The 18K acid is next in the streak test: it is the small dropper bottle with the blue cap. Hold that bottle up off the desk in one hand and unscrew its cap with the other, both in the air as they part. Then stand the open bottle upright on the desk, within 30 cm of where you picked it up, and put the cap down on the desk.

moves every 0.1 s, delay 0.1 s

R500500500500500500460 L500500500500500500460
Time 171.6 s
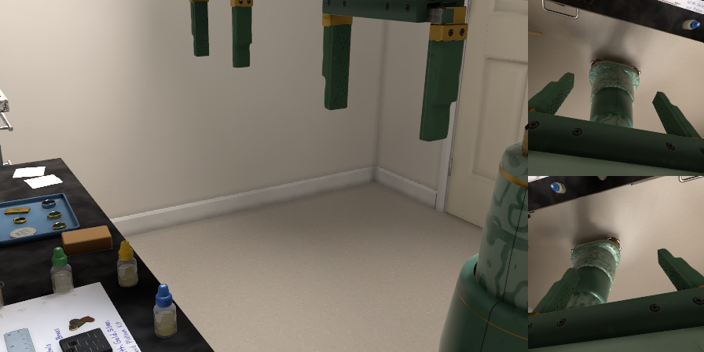C519 R486530442500600500450500587110e555487461 L525531365500600500450500586110e598483366

R500499499500500500460 L498499501500501502460
R499497498500499500460 L495499503499503504460
R496495496500498500468 L490498506499505508474
R494493495500497500500 L483497509499507513500
R492491493500496500500 L478497512498510517500
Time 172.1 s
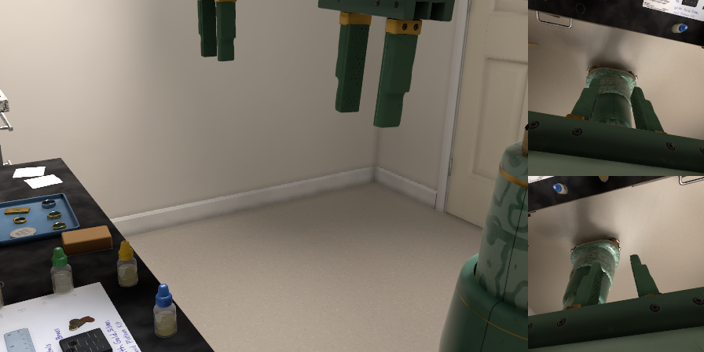C519 R485529440500600500448500586040e554487461 L521531367490600499455496589044e598483365

R490490491500495500500 L474495515497512521500
R490488490500495500500 L473494517497512523500
R490488490500495500500 L472494517498513523500
R490489490499495500500 L472494517498513523500
R489489490499495500500 L472493517498513523500
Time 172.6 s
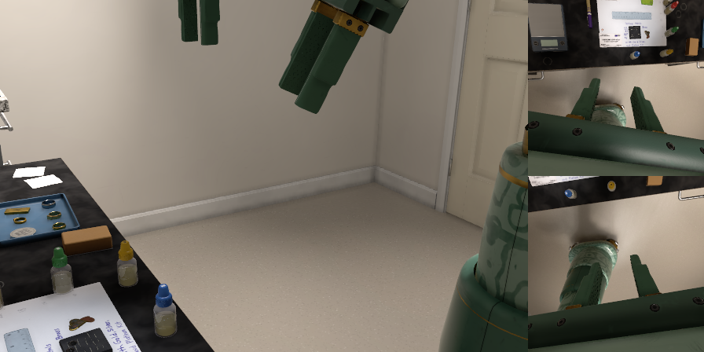C519 R480523435500600500441500580040e546485460 L506528375453588500479489597044e603484359

R489488490500495501500e485494499 L473492518497513524500
R490488490500495501500e485494500 L473492518497513524500
R490488490500496500500 L473492518498513523500
R490489490500495500500 L474491518498513523500
R490489491500495500500 L477492517498512522500
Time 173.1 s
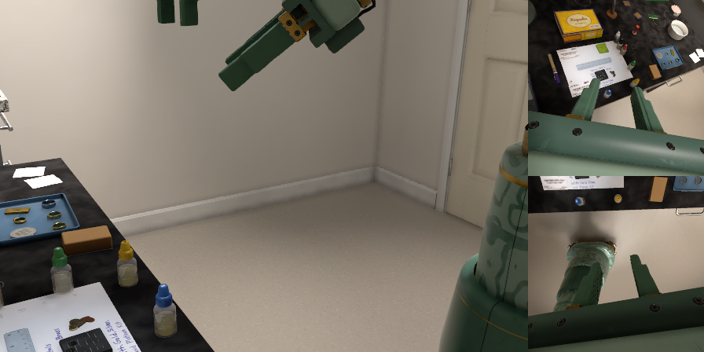C519 R474517429500600500434500575040e538481458 L491524385422561512508491599044e603483356

R492490492500496500500 L480492515498511519500
R494493494500497500500 L485494512498509515500
R496495496 L490495508499506510500
L495497504500503505500
R500499499 L499499501500501502500
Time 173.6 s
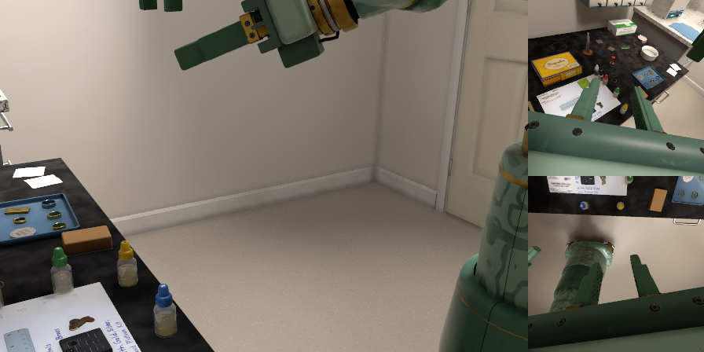C519 R470513426500600500429500571040e533477456 L482521391411538523525500597044e599482356

hold
hold
L500500500
R500501500 L500502500
R501504500e499505502 L500505500e500505501
R501509500e499511503 L501509500e501512501
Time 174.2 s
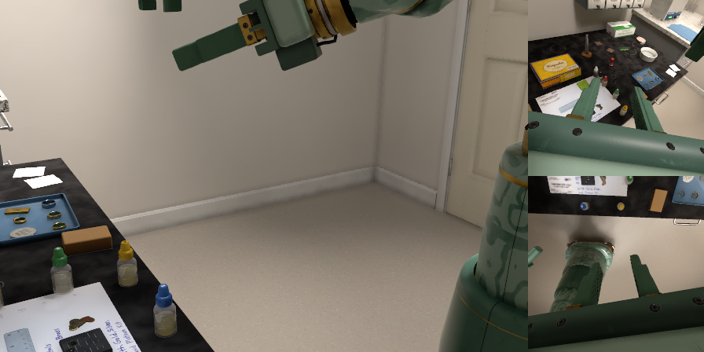C519 R470513425500600500429500571040e533477455 L482522391410537524526500597044e598482357

R500515501500499500500e499516501 L501514501e501517501
R500518500e500519500 L500518500e501520502
R500522500e501521499 L500522500e500521503
R500525500e503521498 L500525500e499521503
R501524500e502521498 L500523500e499521503
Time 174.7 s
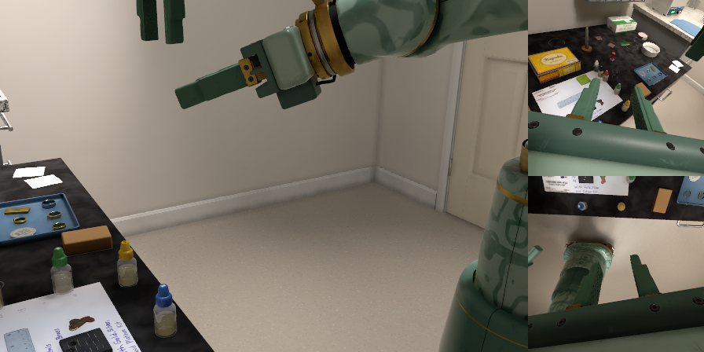C519 R470524426500600500429500570040e533486456 L482532391410538524526500597044e599491358

R501520500e501521500 L500520500e500521501
R500519501e500521500 L501520500e500521500
R500518500e499521501 L501518500e501521500
R500519500e499521501 L500519500e501521500
R500521500e500521500 L500521500e500521501
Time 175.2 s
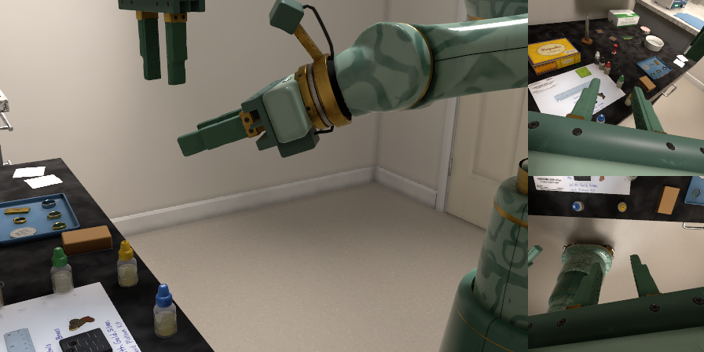C519 R470535425500600500429500570040e533498455 L482544391410538524526500597044e599502358

R500520500e500521500 L500520500e500521501
R501518500e499521501 L501518500e501521500
R501519500e499521500 L501519500e501521500
R500520501e499521500 L500520500e500521500
R500520500e499521500 L500520501e500521500
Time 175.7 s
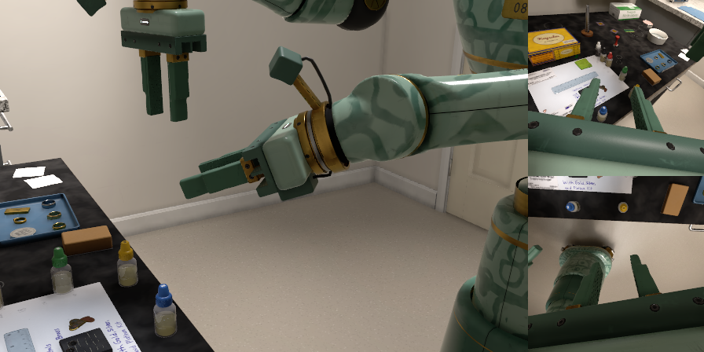C519 R470547425500600500429500570040e533510456 L482555391410538524526500597044e599514359

R500519500e498521501 L500518501e501522500
R500518500e498522501 L501518500e501522500
R500520500e499522500 L501521500e500522500
R501521500e499522500 L500521500e500522500
R501520500e499522501 L500520500e500522500
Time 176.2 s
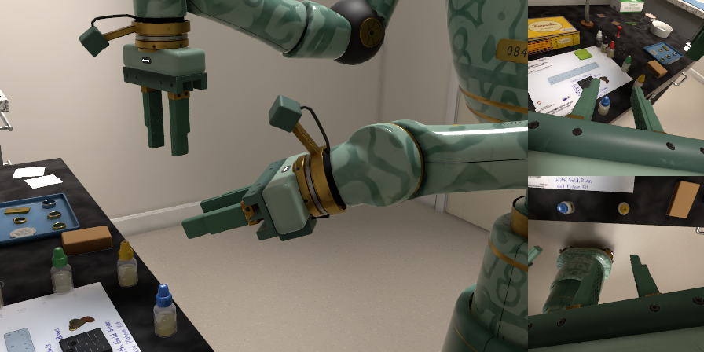C519 R470558426500600500429500570040e533522456 L482567391410538524526500597044e599526359

R500519500e498522502 L500519500e501522500
R500519500e498522501 L500519500e501522501
R500520500e499522501 L500519500e501522501
R500518500e497522502 L500517500e501522500
R501513501e494522506 L501513500e502523499
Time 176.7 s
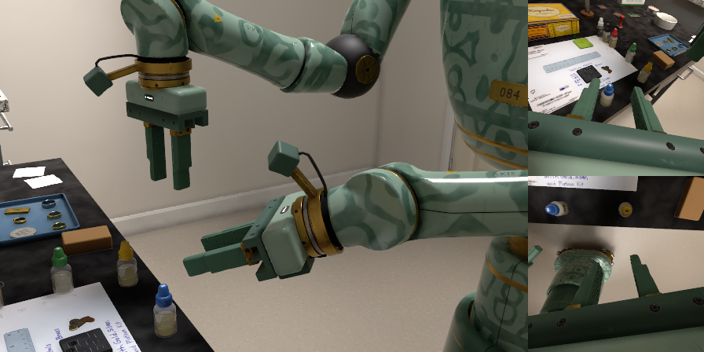C519 R470569425500600500429500570040e532534456 L482577391410538524526500597044e599538359

R500507501e495515505 L501508500e502516499
R500503500e498506502 Le500507501
hold
hold
hold
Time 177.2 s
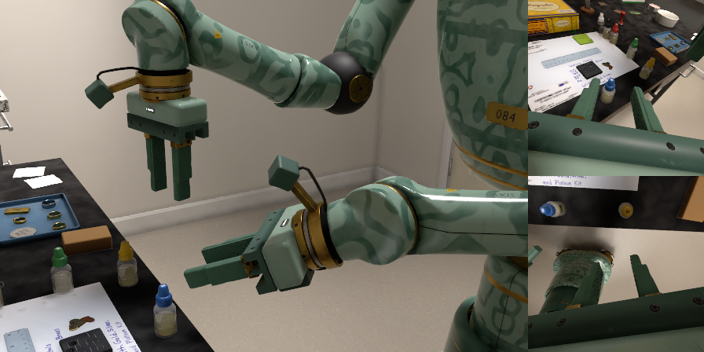C519 R470572426500600500429500570040e530540458 L482580391410537524526500597044e600545359

hold
R500496500 L498504501
R501492500 L495509501
R500485500e486496515 L490515501
R499479499499500500500e471490536 L487521501
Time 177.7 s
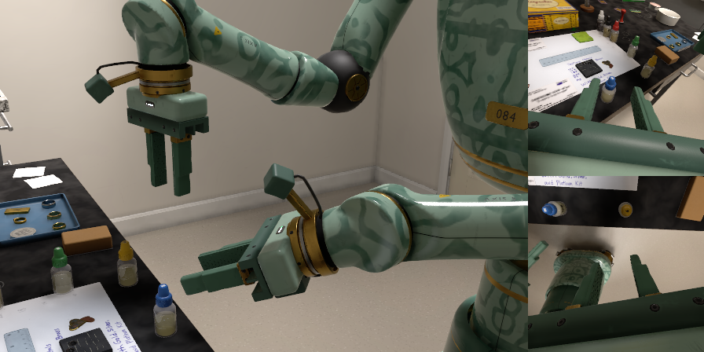C519 R470569425500600500429500570040e529540459 L480583391410537524526500597044e598545359

R500477500e465483542 L486523502
R502477502e468480534 L486522502
R501476501e472479525 L487518501
R501476501500500499500e475478520 L489515501
R501476501e478478515 L491511502
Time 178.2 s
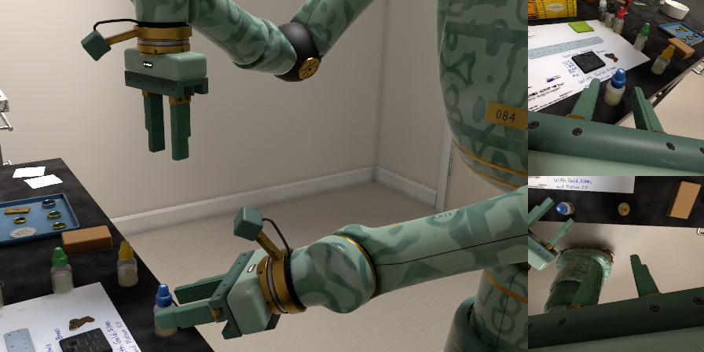C519 R470556425499600500429499570040e513531477 L473595392410537524526500597044e585539365

R501477500e482480512 L493507503
R501483500e487485508 L495504502
R500489501e492490505 L497503501
R500494500
hold
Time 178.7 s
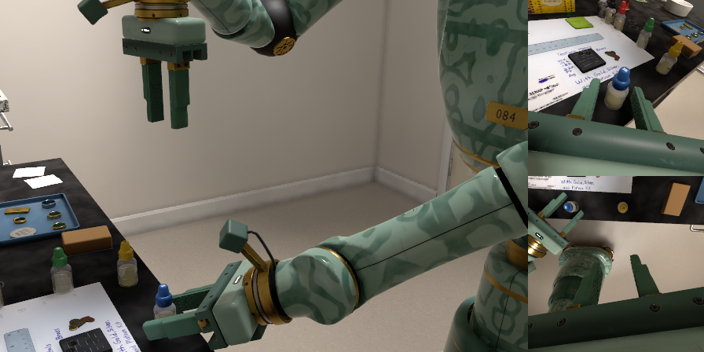C519 R470547426500600500429500570040e504522482 L469598393410537524526500597044e575533371

hold
L501500499500500500460
L501500500500500500460
L500500500500500500467
hold
hold
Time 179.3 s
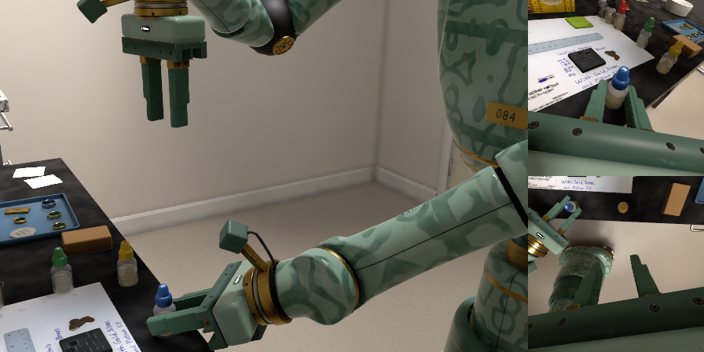C519 R470547426500600500429500570040e504522482 L469598393410537524526500597025e575532371

hold
hold
Le499500496
Le498499494
Le498498495
Le497497496
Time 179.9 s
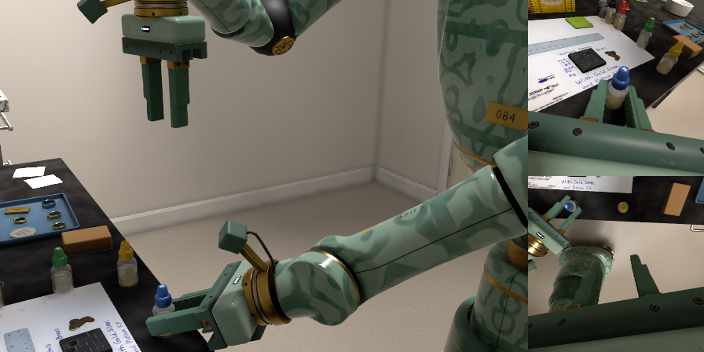C519 R470547426500600500429500570040e504522482 L469598393410537524526500597025e574532370

L501500501
Le497497497
Le495495496
hold
Le495495497
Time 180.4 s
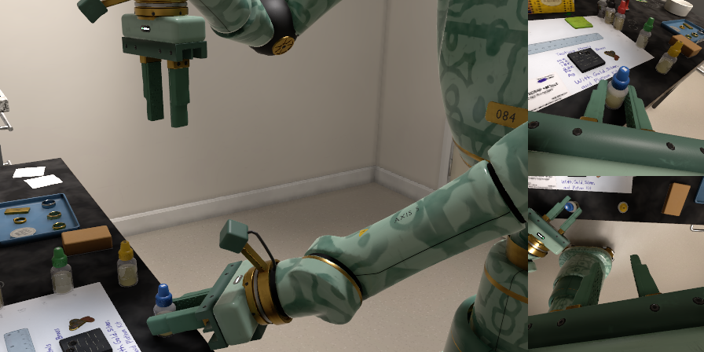C519 R470547426500600500429500570040e504522482 L469598393410537524526500597025e573530368

hold
R500500496 L501498499e498497493
R501500491 L501495500e502500487
R502499483 L501489500e508505481
R502499477 L501483500500500500500e513508478
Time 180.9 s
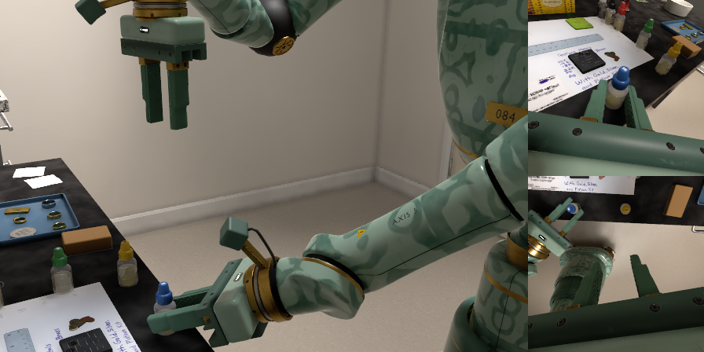C519 R470547423500600500429500570040e504522481 L470597393410538524526500597025e572529364

R502499474 L501476499e514507476
R502499473 L502472499500500501500
R501499473 L503469499
R501499472 L504468499
R502500471 L505471498500499500500
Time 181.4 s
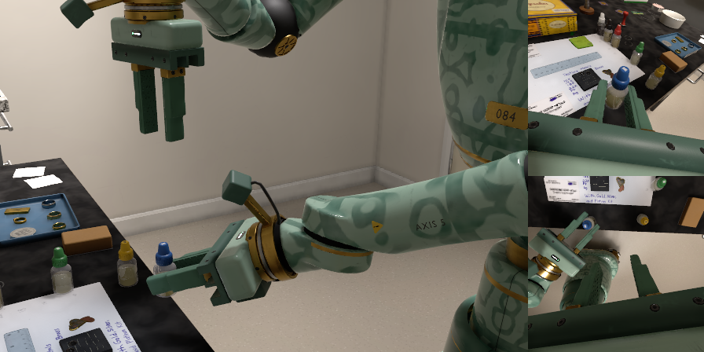C519 R471547408500600500429500570040e503521467 L471583393410537523525500597025e576529350

R503500471 L504474497500498500500
R502504473 L501481495500494500500
R501509475 L498489493500490500500
R501513478e512503477 L496495491500488500500
R502515480 L496499490499487500500
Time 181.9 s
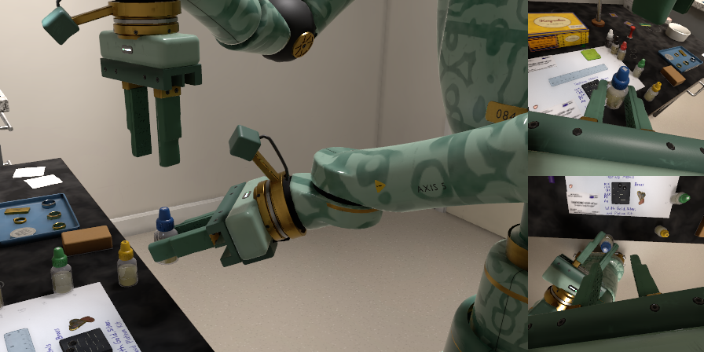C519 R472550393501600500429500570040e507520451 L471573390408538514514500599025e573522340

R501513484 L497501492499489500500
R501509489 L498500495500492501500
R501505495
L500499500500499500500
hold
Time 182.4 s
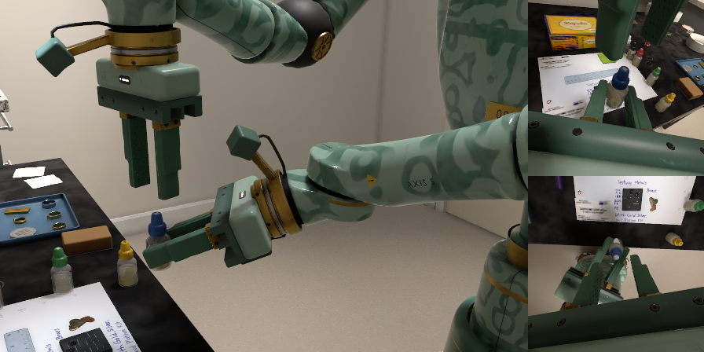C519 R472556387500600500429500570040e513521443 L470573386407537500500500600025e572523344

R500499500
R500499500500500500487 L500500500
R501502500
R500505500
R500509500
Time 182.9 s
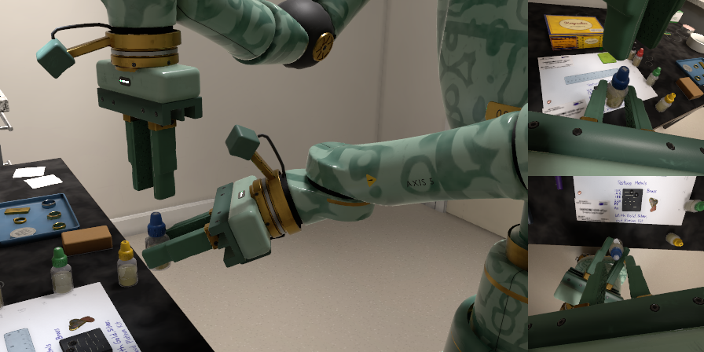C519 R472556387500600500429500570027e513521443 L470573386407537500500500600025e572523344

R500512500
R501513501
R501512501
R500511500
R500510500
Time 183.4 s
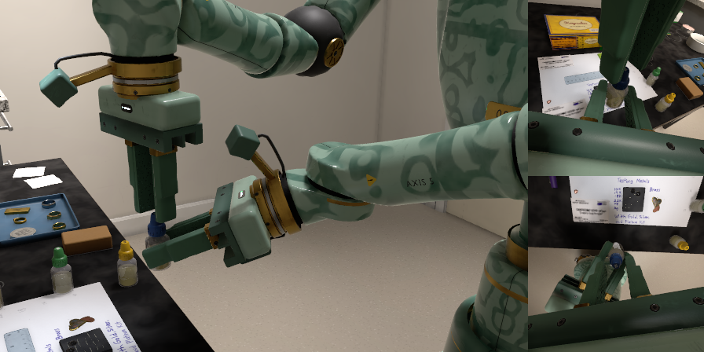C519 R472563387501600500429500570027e516523442 L470573387407537500500500600025e572523344

R500508500
R500506500
R501503500e506503497
hold
hold
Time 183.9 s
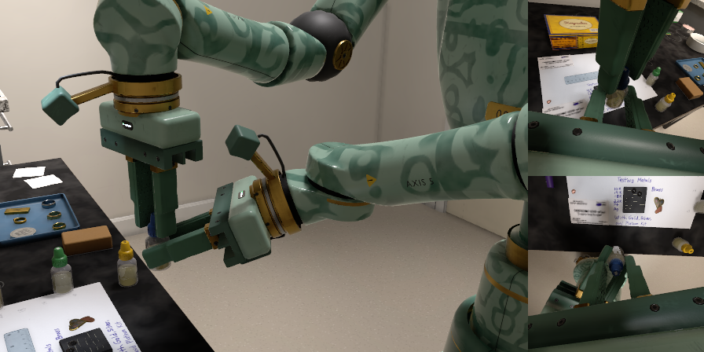C519 R472567387501600500429500570027e519525440 L470573387407537500500500600025e572523344

R499499501500501501473
hold
R500500500500500500500
hold
hold
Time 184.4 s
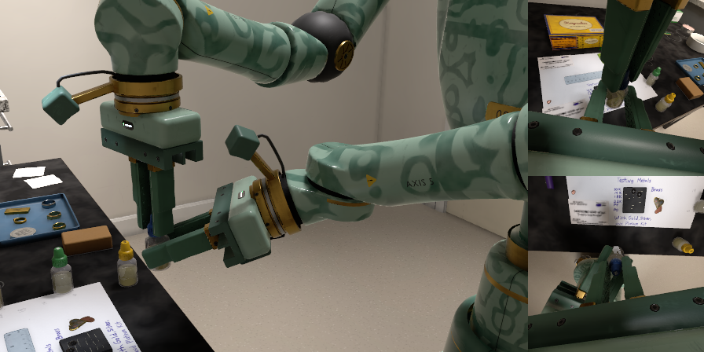C519 R472567387500600500429500571018e519525440 L470573386407537500500500600025e572523344

R501499501500492500500
R501499501500480500500
R500500500500466500500
R500500500500454500500e499499501 L501500500500500500500
R500499500500448500500e501500499 L501499500
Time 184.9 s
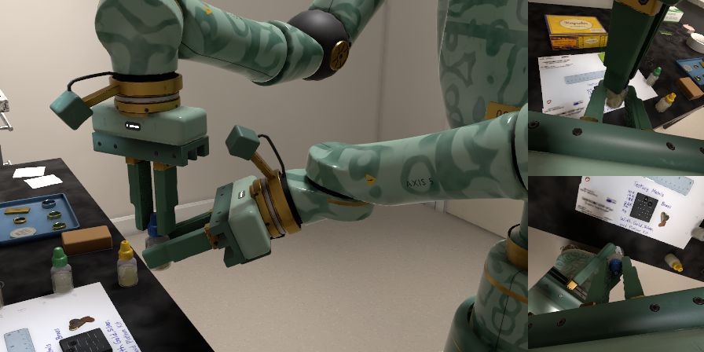C519 R472567387500600500408501539018e518525441 L470573386407537500500500600025e572523344

R500499500500446501500e501500499
R500499501500446501500e500500501
R500500501500447501500e500500501
R500500501500447501500e499500500
R500499500500446501500e499500500
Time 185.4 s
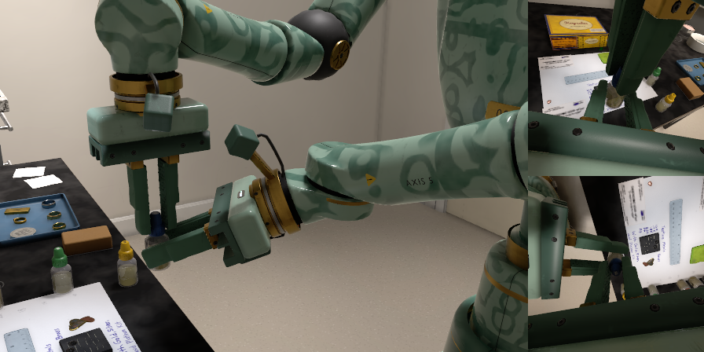C519 R472567387501600499419500441018e518525441 L470573386407538500500500600025e572523344

R499499500500446501500e500500499
R499499501500447501500e500500500
R499499501500447501500e500500500
R499499500500446501500e499500501
R499499500500446501500e499500500
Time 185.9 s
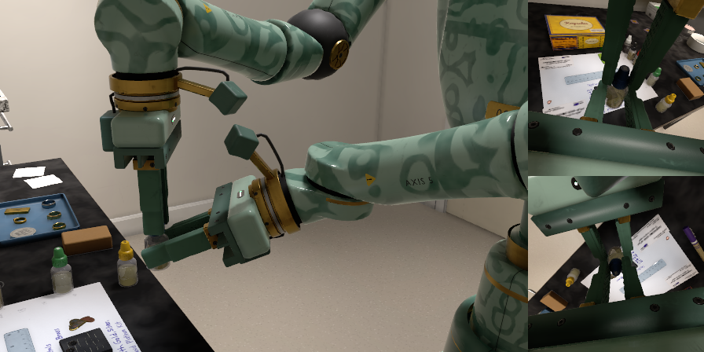C519 R472566387501600500509500400018e518524441 L470573386407538499500500600025e572523344

R499498500500446501500e501501499
R500498500500446501500e501500500
R500498500500447501500e500500501
R500498500499447500500e500500500
R500499500499446500500e500500500
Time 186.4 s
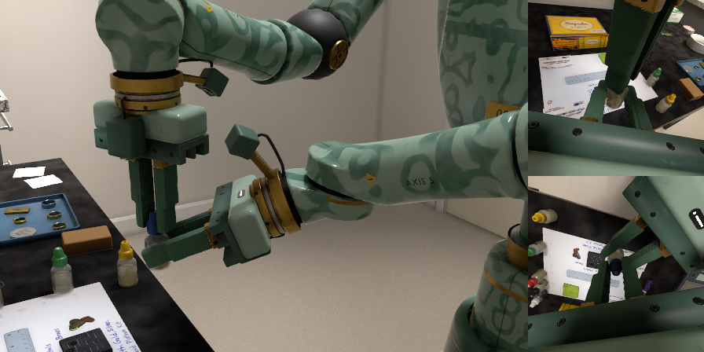C519 R472566387500600500590500457018e518524441 L470573386407537499499500600025e572523344

R499498499500446501500e500500500
R500498500500446501500e499500500
R500498500500446500500e499500500
R500498499500447500500e499499501
R500499499500455500500
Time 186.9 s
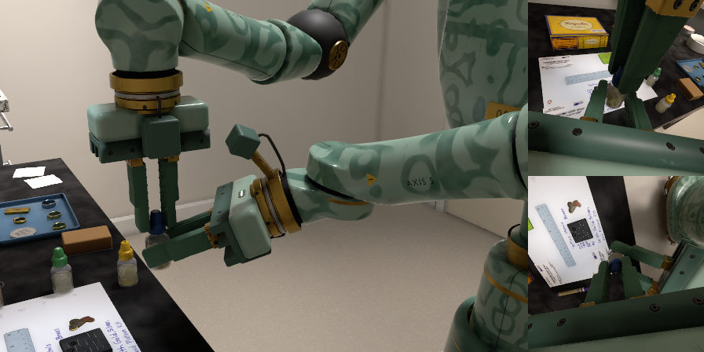C519 R472566387500600500583500555018e517525442 L470573386407537499499500600025e572523344

R500498500500466500500
R500498500499480500500
R500499500499492500500
hold
hold
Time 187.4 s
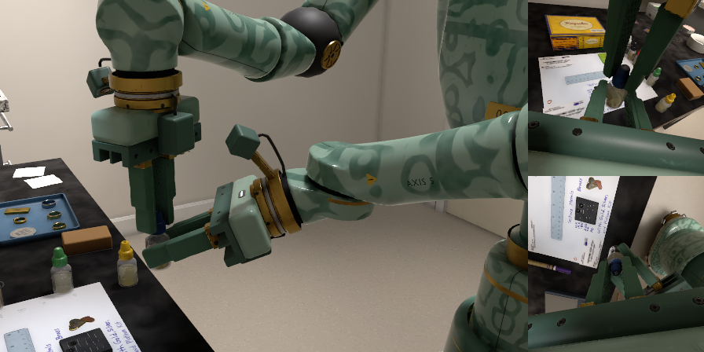C519 R472566387500600500551500586018e515524443 L470573386407537499500500600025e572523344

R500498500500501500510
R500498500500500500509
R501499500500500500500
hold
hold
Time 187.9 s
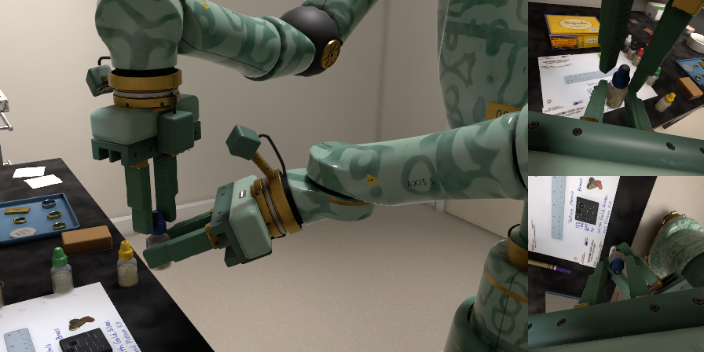C519 R472566387500600500551500586027e515524443 L470573387407537500500500600025e572523344

R500500500500508500500
R500500500500520500500
R501499500500534500500
R501499500500546500500
R500500500500552500500
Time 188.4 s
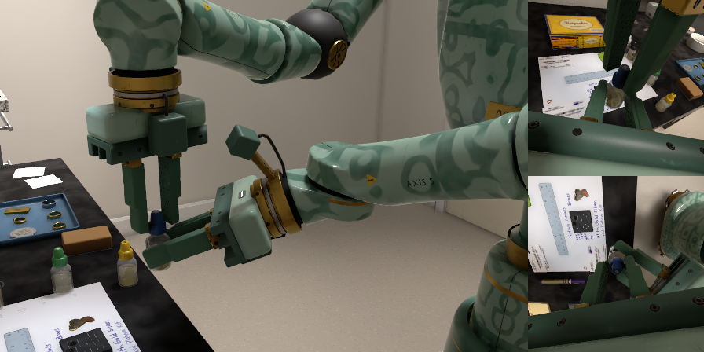C519 R472566387500600500580500559027e517524442 L470573386407537500500500600025e572523344

R501500500500553500500
R501499500500553501500
R500499500500553501500
R500500500500554500500e509499489
R500500500500554500500
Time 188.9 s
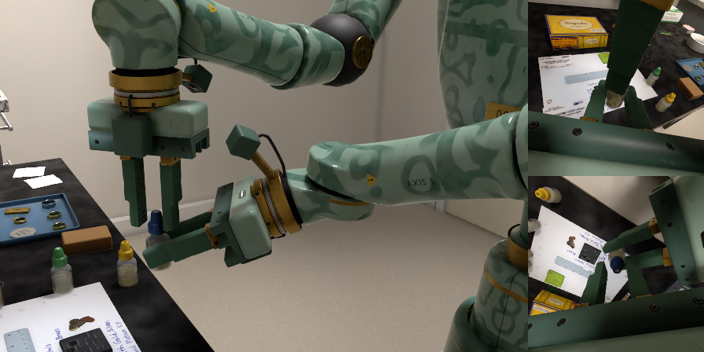C519 R472566387500600499592500462027e524526435 L470573386407537500500500600025e572523344

R500499500500553500500e505499495
R501499500500553500500e500500500
R500500501500553500500e501499499
R500500501500554500500e501499499
R501499500500554500500e499500500
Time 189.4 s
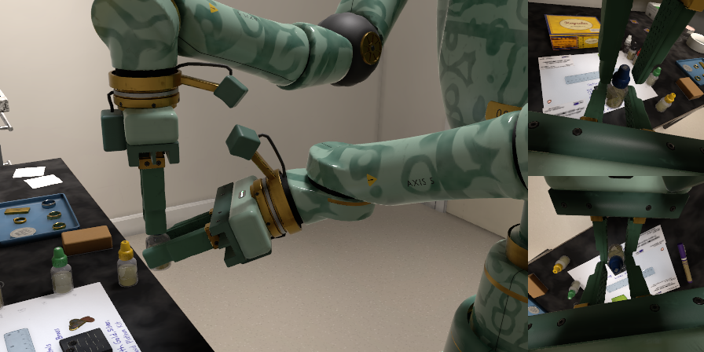C519 R472566387500600499515499401027e527525432 L470573386407537500500500600025e572523344

R501500500500553500500e499501500
R501500500500554499500e499500499
R500499500500554499500e500499499
R500499500500553500500e500499500
R501500500500553500500e500500500
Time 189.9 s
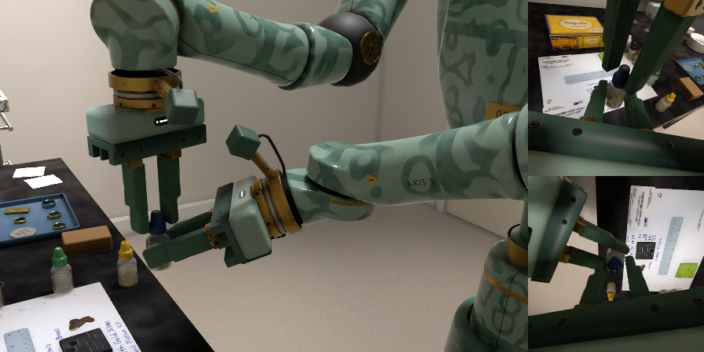C519 R472566387500600500423500437027e527525432 L470573386407537500500500600025e572523344

R501500500500554500500e499501501
R500500500500554500500e498500502
R500499500500553500500e501499499
R500499501499553500500e501500499
R501500500499546500500e501500499
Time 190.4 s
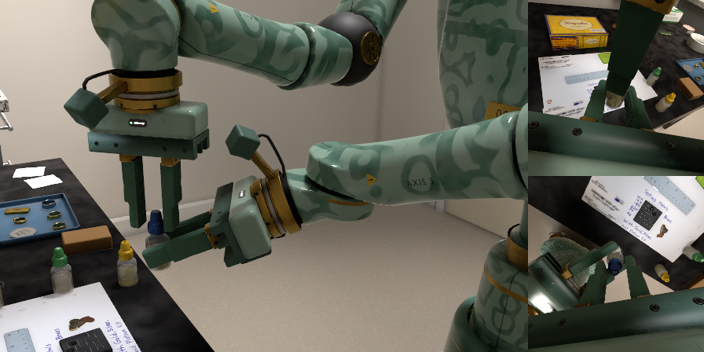C519 R472566387500600500406500534027e527525432 L470573386407537500500500600025e572523344

R500500500500534500500e498500501
R500500500500520500500
hold
R501499500
R501499501500500500474
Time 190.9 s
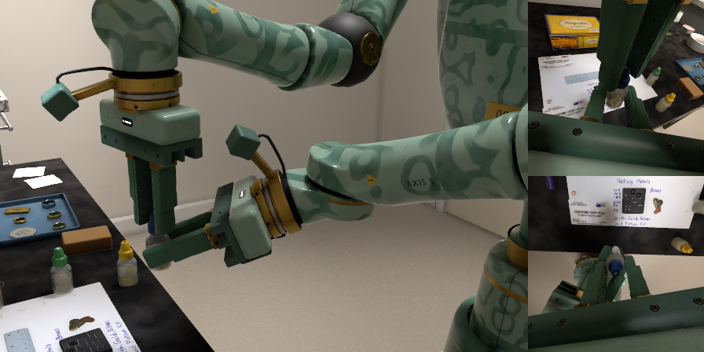C519 R472566387500600500429500571027e527525432 L470573386407537500500500600025e572523344

hold
hold
hold
R500499500500499500500
R500499500500492500500
R500499500500481500500
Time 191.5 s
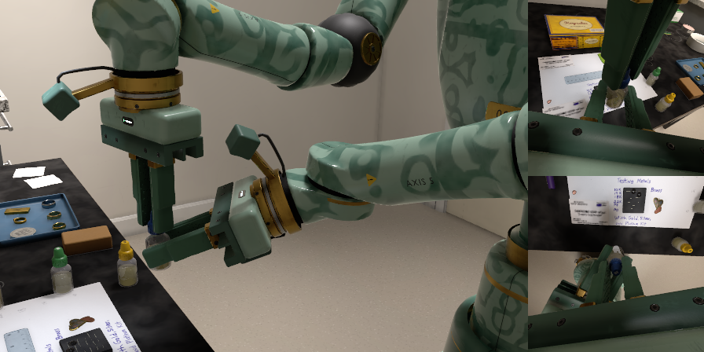C519 R472566387500600500428500569017e527525432 L470573386407538500500500600025e572523344

R500500501500466500500e491501510
R500499501500454500500
R500499501500448500500
R500500501501446501500e488499512
R500500501501446501500
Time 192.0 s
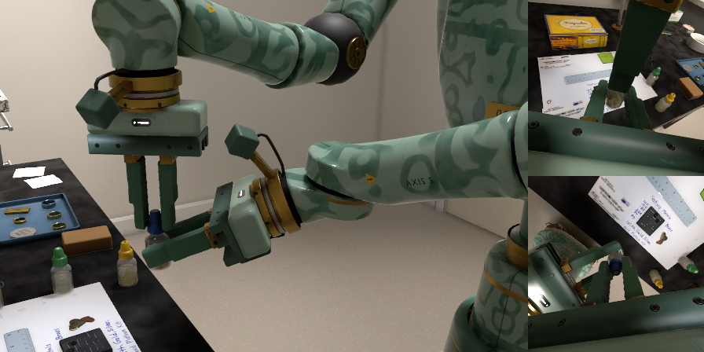C519 R472566387500600499400500499017e523525437 L470573387407538500500500600025e572523344

R500500501500446500500
R500499501500446500500
R500499501500446501500e494499505
R500499501500447501500e499500501
R500499501500447501500e499500500
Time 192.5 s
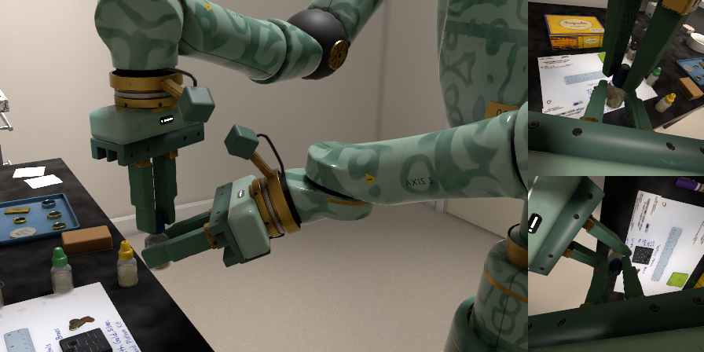C519 R473566387501600499450500413017e518524442 L470573386407538500500500600025e572523344

R499499501500446501500e499500500
R499499501501446501500e498500500
R499499500500446501500e499499500
R499499500500446501500e500500500
R499498501500446501500e501500499
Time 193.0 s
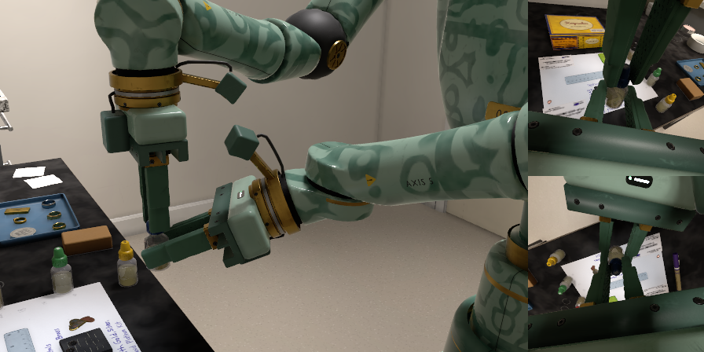C519 R472565387501600499549499413017e517524442 L470573386407537500500500600025e572523344

R500498501500447501500e500500500
R500498500500447501500e500500500
R500499500500446501500e499500500
R500498500500446501500e499500500
R499498500500447500500e500499499
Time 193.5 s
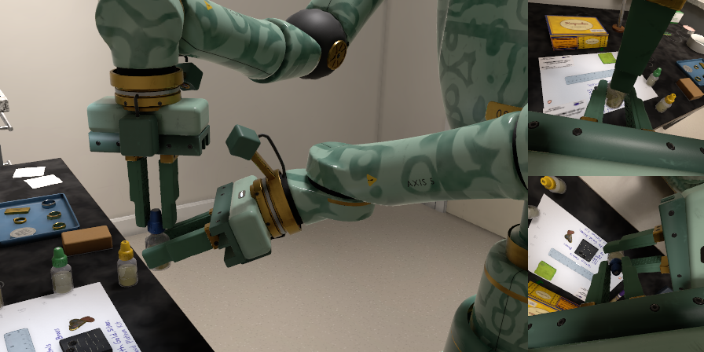C519 R472565387500600500600500497017e517524442 L470573386407537500499500600025e572523344

R500498499500446500500e499499500
R500497499500446501500e498499501
R500496500500455500500
R500497500500467500500
R500499500500480500500
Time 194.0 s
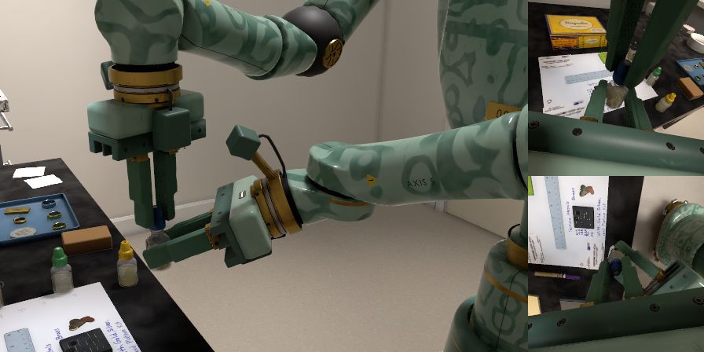C519 R472564387500600500562500579017e516524443 L470573386407537500500500600025e572523344

R501500501500492500500
hold
hold
R500497500
R500494500
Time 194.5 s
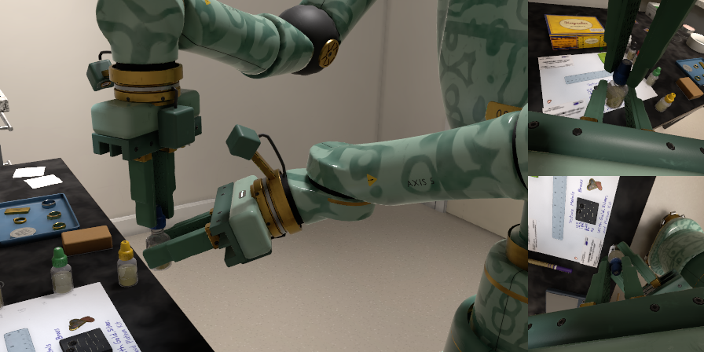C519 R472564387500600500551500586017e515523444 L470573386407537500500500600025e572523344

R501489500
R501486501
R498486504
R496488508 L500500501500501500500
R494493513 L501499504500504500500
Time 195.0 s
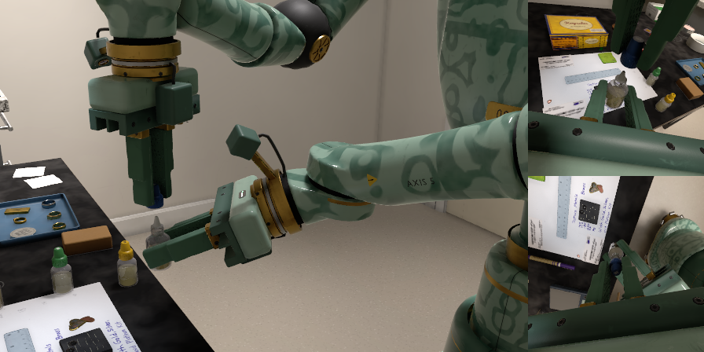C519 R472558388499600500551500586017e512521445 L470573386407537500500500600025e572523344

R492497518 L503498507500508500500
R491502521500502499500 L505498510500512500500
R490506522500505500500 L505500511500515500500
R489511522500509500500 L503505509500513500500
R489517522500512500500 L501513507500509500500
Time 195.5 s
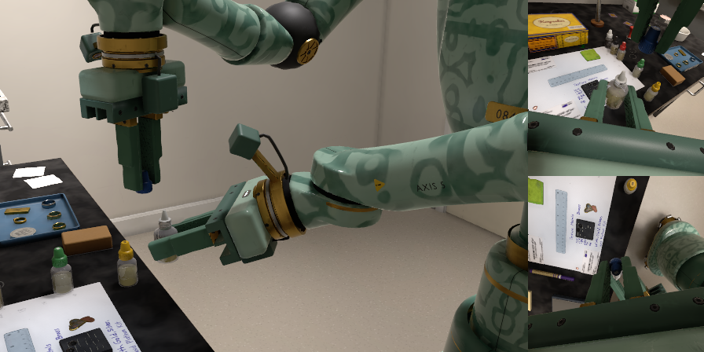C519 R466559398500600500556500583017e509523453 L472573391409538518519500598025e573522340

R490523520500513500500 L499520505
R492528517500512500500 L497525502
R495535511500508501500 L496528501500501501500
R497540505500504501500e521513486 L496527501
R499541501 L498525501
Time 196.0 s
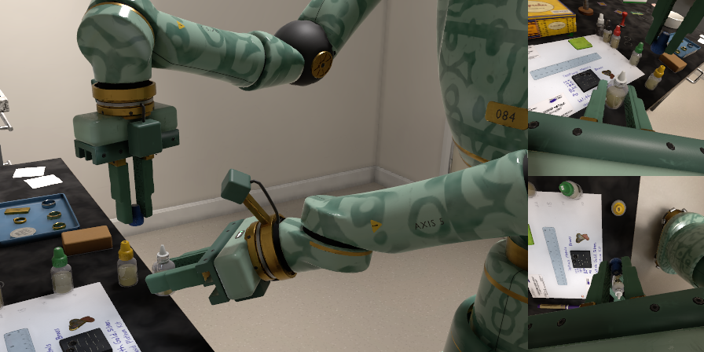C519 R462575407501600499571500570017e515529455 L470586393410537524526501596025e576529349

R501540500 L500522500500499499500
R500537500 L501520501
R500533499500500501500e509499486 L500514501
R501526498e507498487 L499509500
R501517499 L499507500
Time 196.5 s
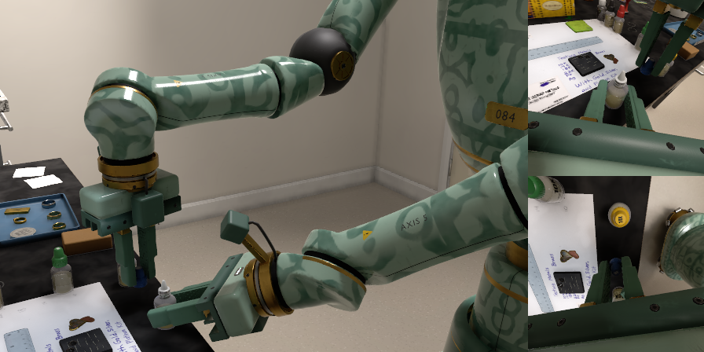C519 R462595407501600500572499570017e521531447 L470596393410538524526500597025e574531362

R500510499 L500505500
R500505499 L500503500
R500502500
hold
hold
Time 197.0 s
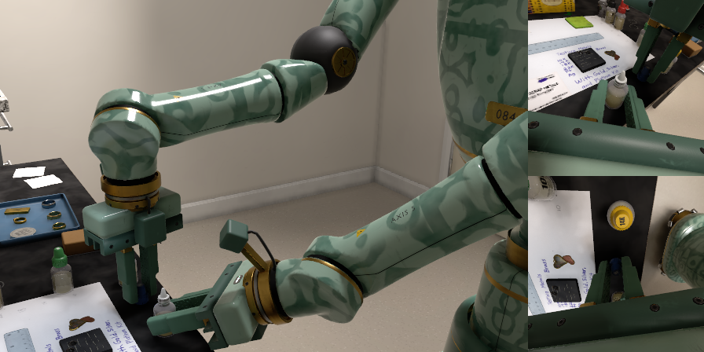C519 R462600407500600500572500570017e522530445 L469598393410537524526500597025e571529367

hold
R500501500
R500503500
R500504500
R501504500
R501504500
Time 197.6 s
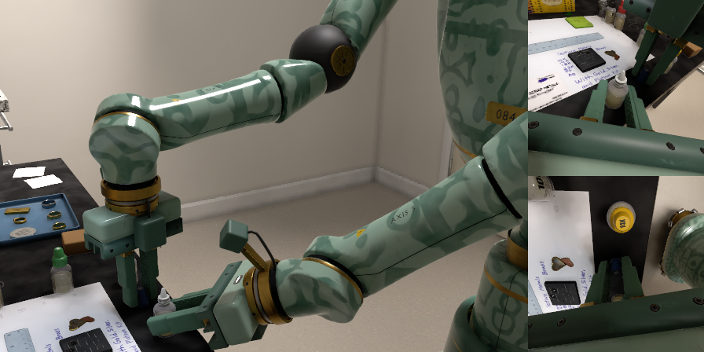C519 R462601407500600500572500570017e521530445 L469598393410537524525500597025e571529367

R500500500
hold
hold
hold
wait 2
R501499500500500500517 L500500500500500500519
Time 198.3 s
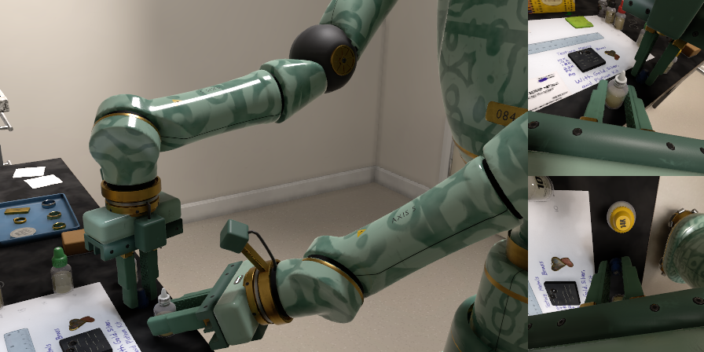C519 R462601407500600500572500570017e521530445 L470598393410537524525500597025e572529367

hold
R500500500
hold
R500499500 L501499500
R500496500 L504498500
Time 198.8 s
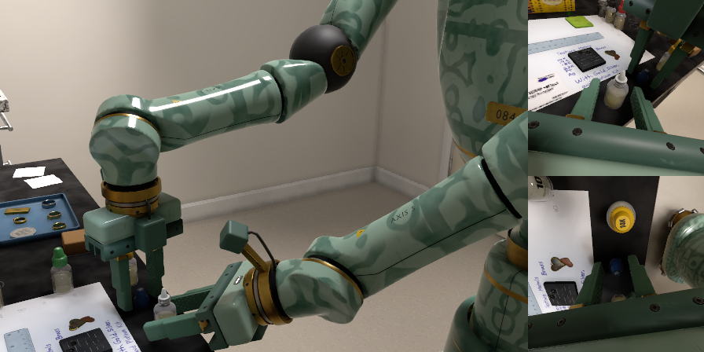C519 R462601407500600500572500570034e521530445 L470598393410537524526500597044e571529367

R501493500 L507495500
R501488500 L510490498500500500500
R501484500 L512485495e529518478
R501480500 L512477494500500502500e522509470
R500475500 L514471496e510494457
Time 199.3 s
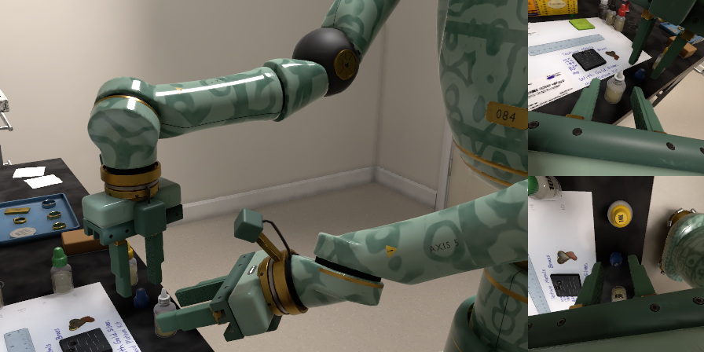C519 R462595407500600500572500570034e522531446 L474593392410538523525500597044e581535358

R500472500 L518470496e504485453
R500471500 L518470496e502482459
R501474501 L515472497500501499500e501483468
R501481500 L510479498
R500489500 L506486499
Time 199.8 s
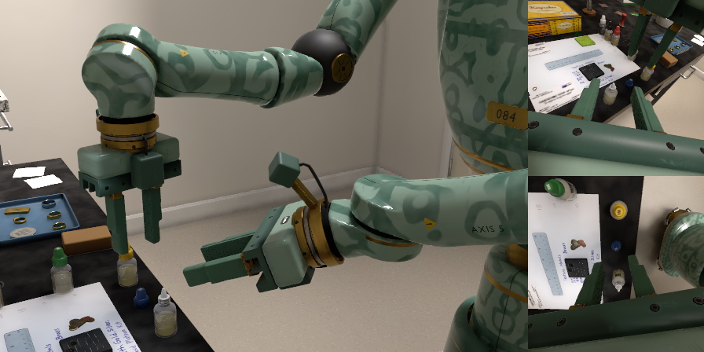C519 R462581407500600500572501570034e521532449 L483577390410538524526500597044e584529336

R500495500 L502493499
hold
R500499501
hold
hold
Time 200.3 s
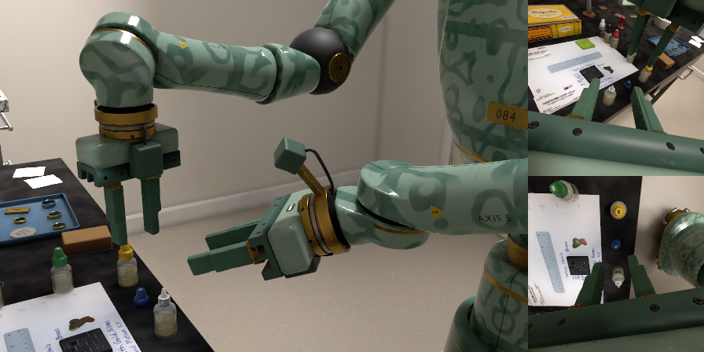C519 R462579407500600500572500570034e520531449 L483575389410538524526500597044e584526333

hold
hold
hold
hold
hold
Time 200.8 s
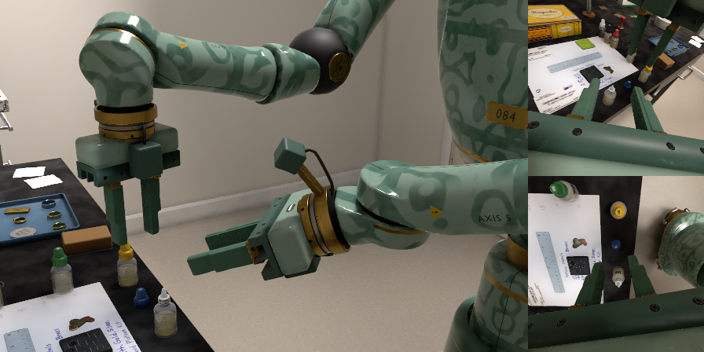C519 R462579407500600500572500570034e520531449 L483575389410538524526500597044e584526333

hold
hold
hold
hold
hold
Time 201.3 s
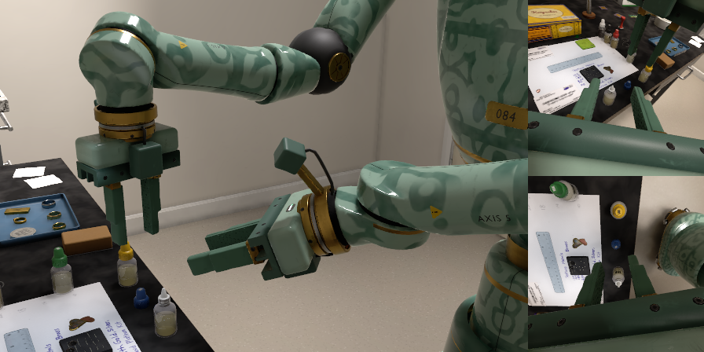C519 R462579407500600500572500570034e520531449 L483575389410538524526500597044e584526333

done
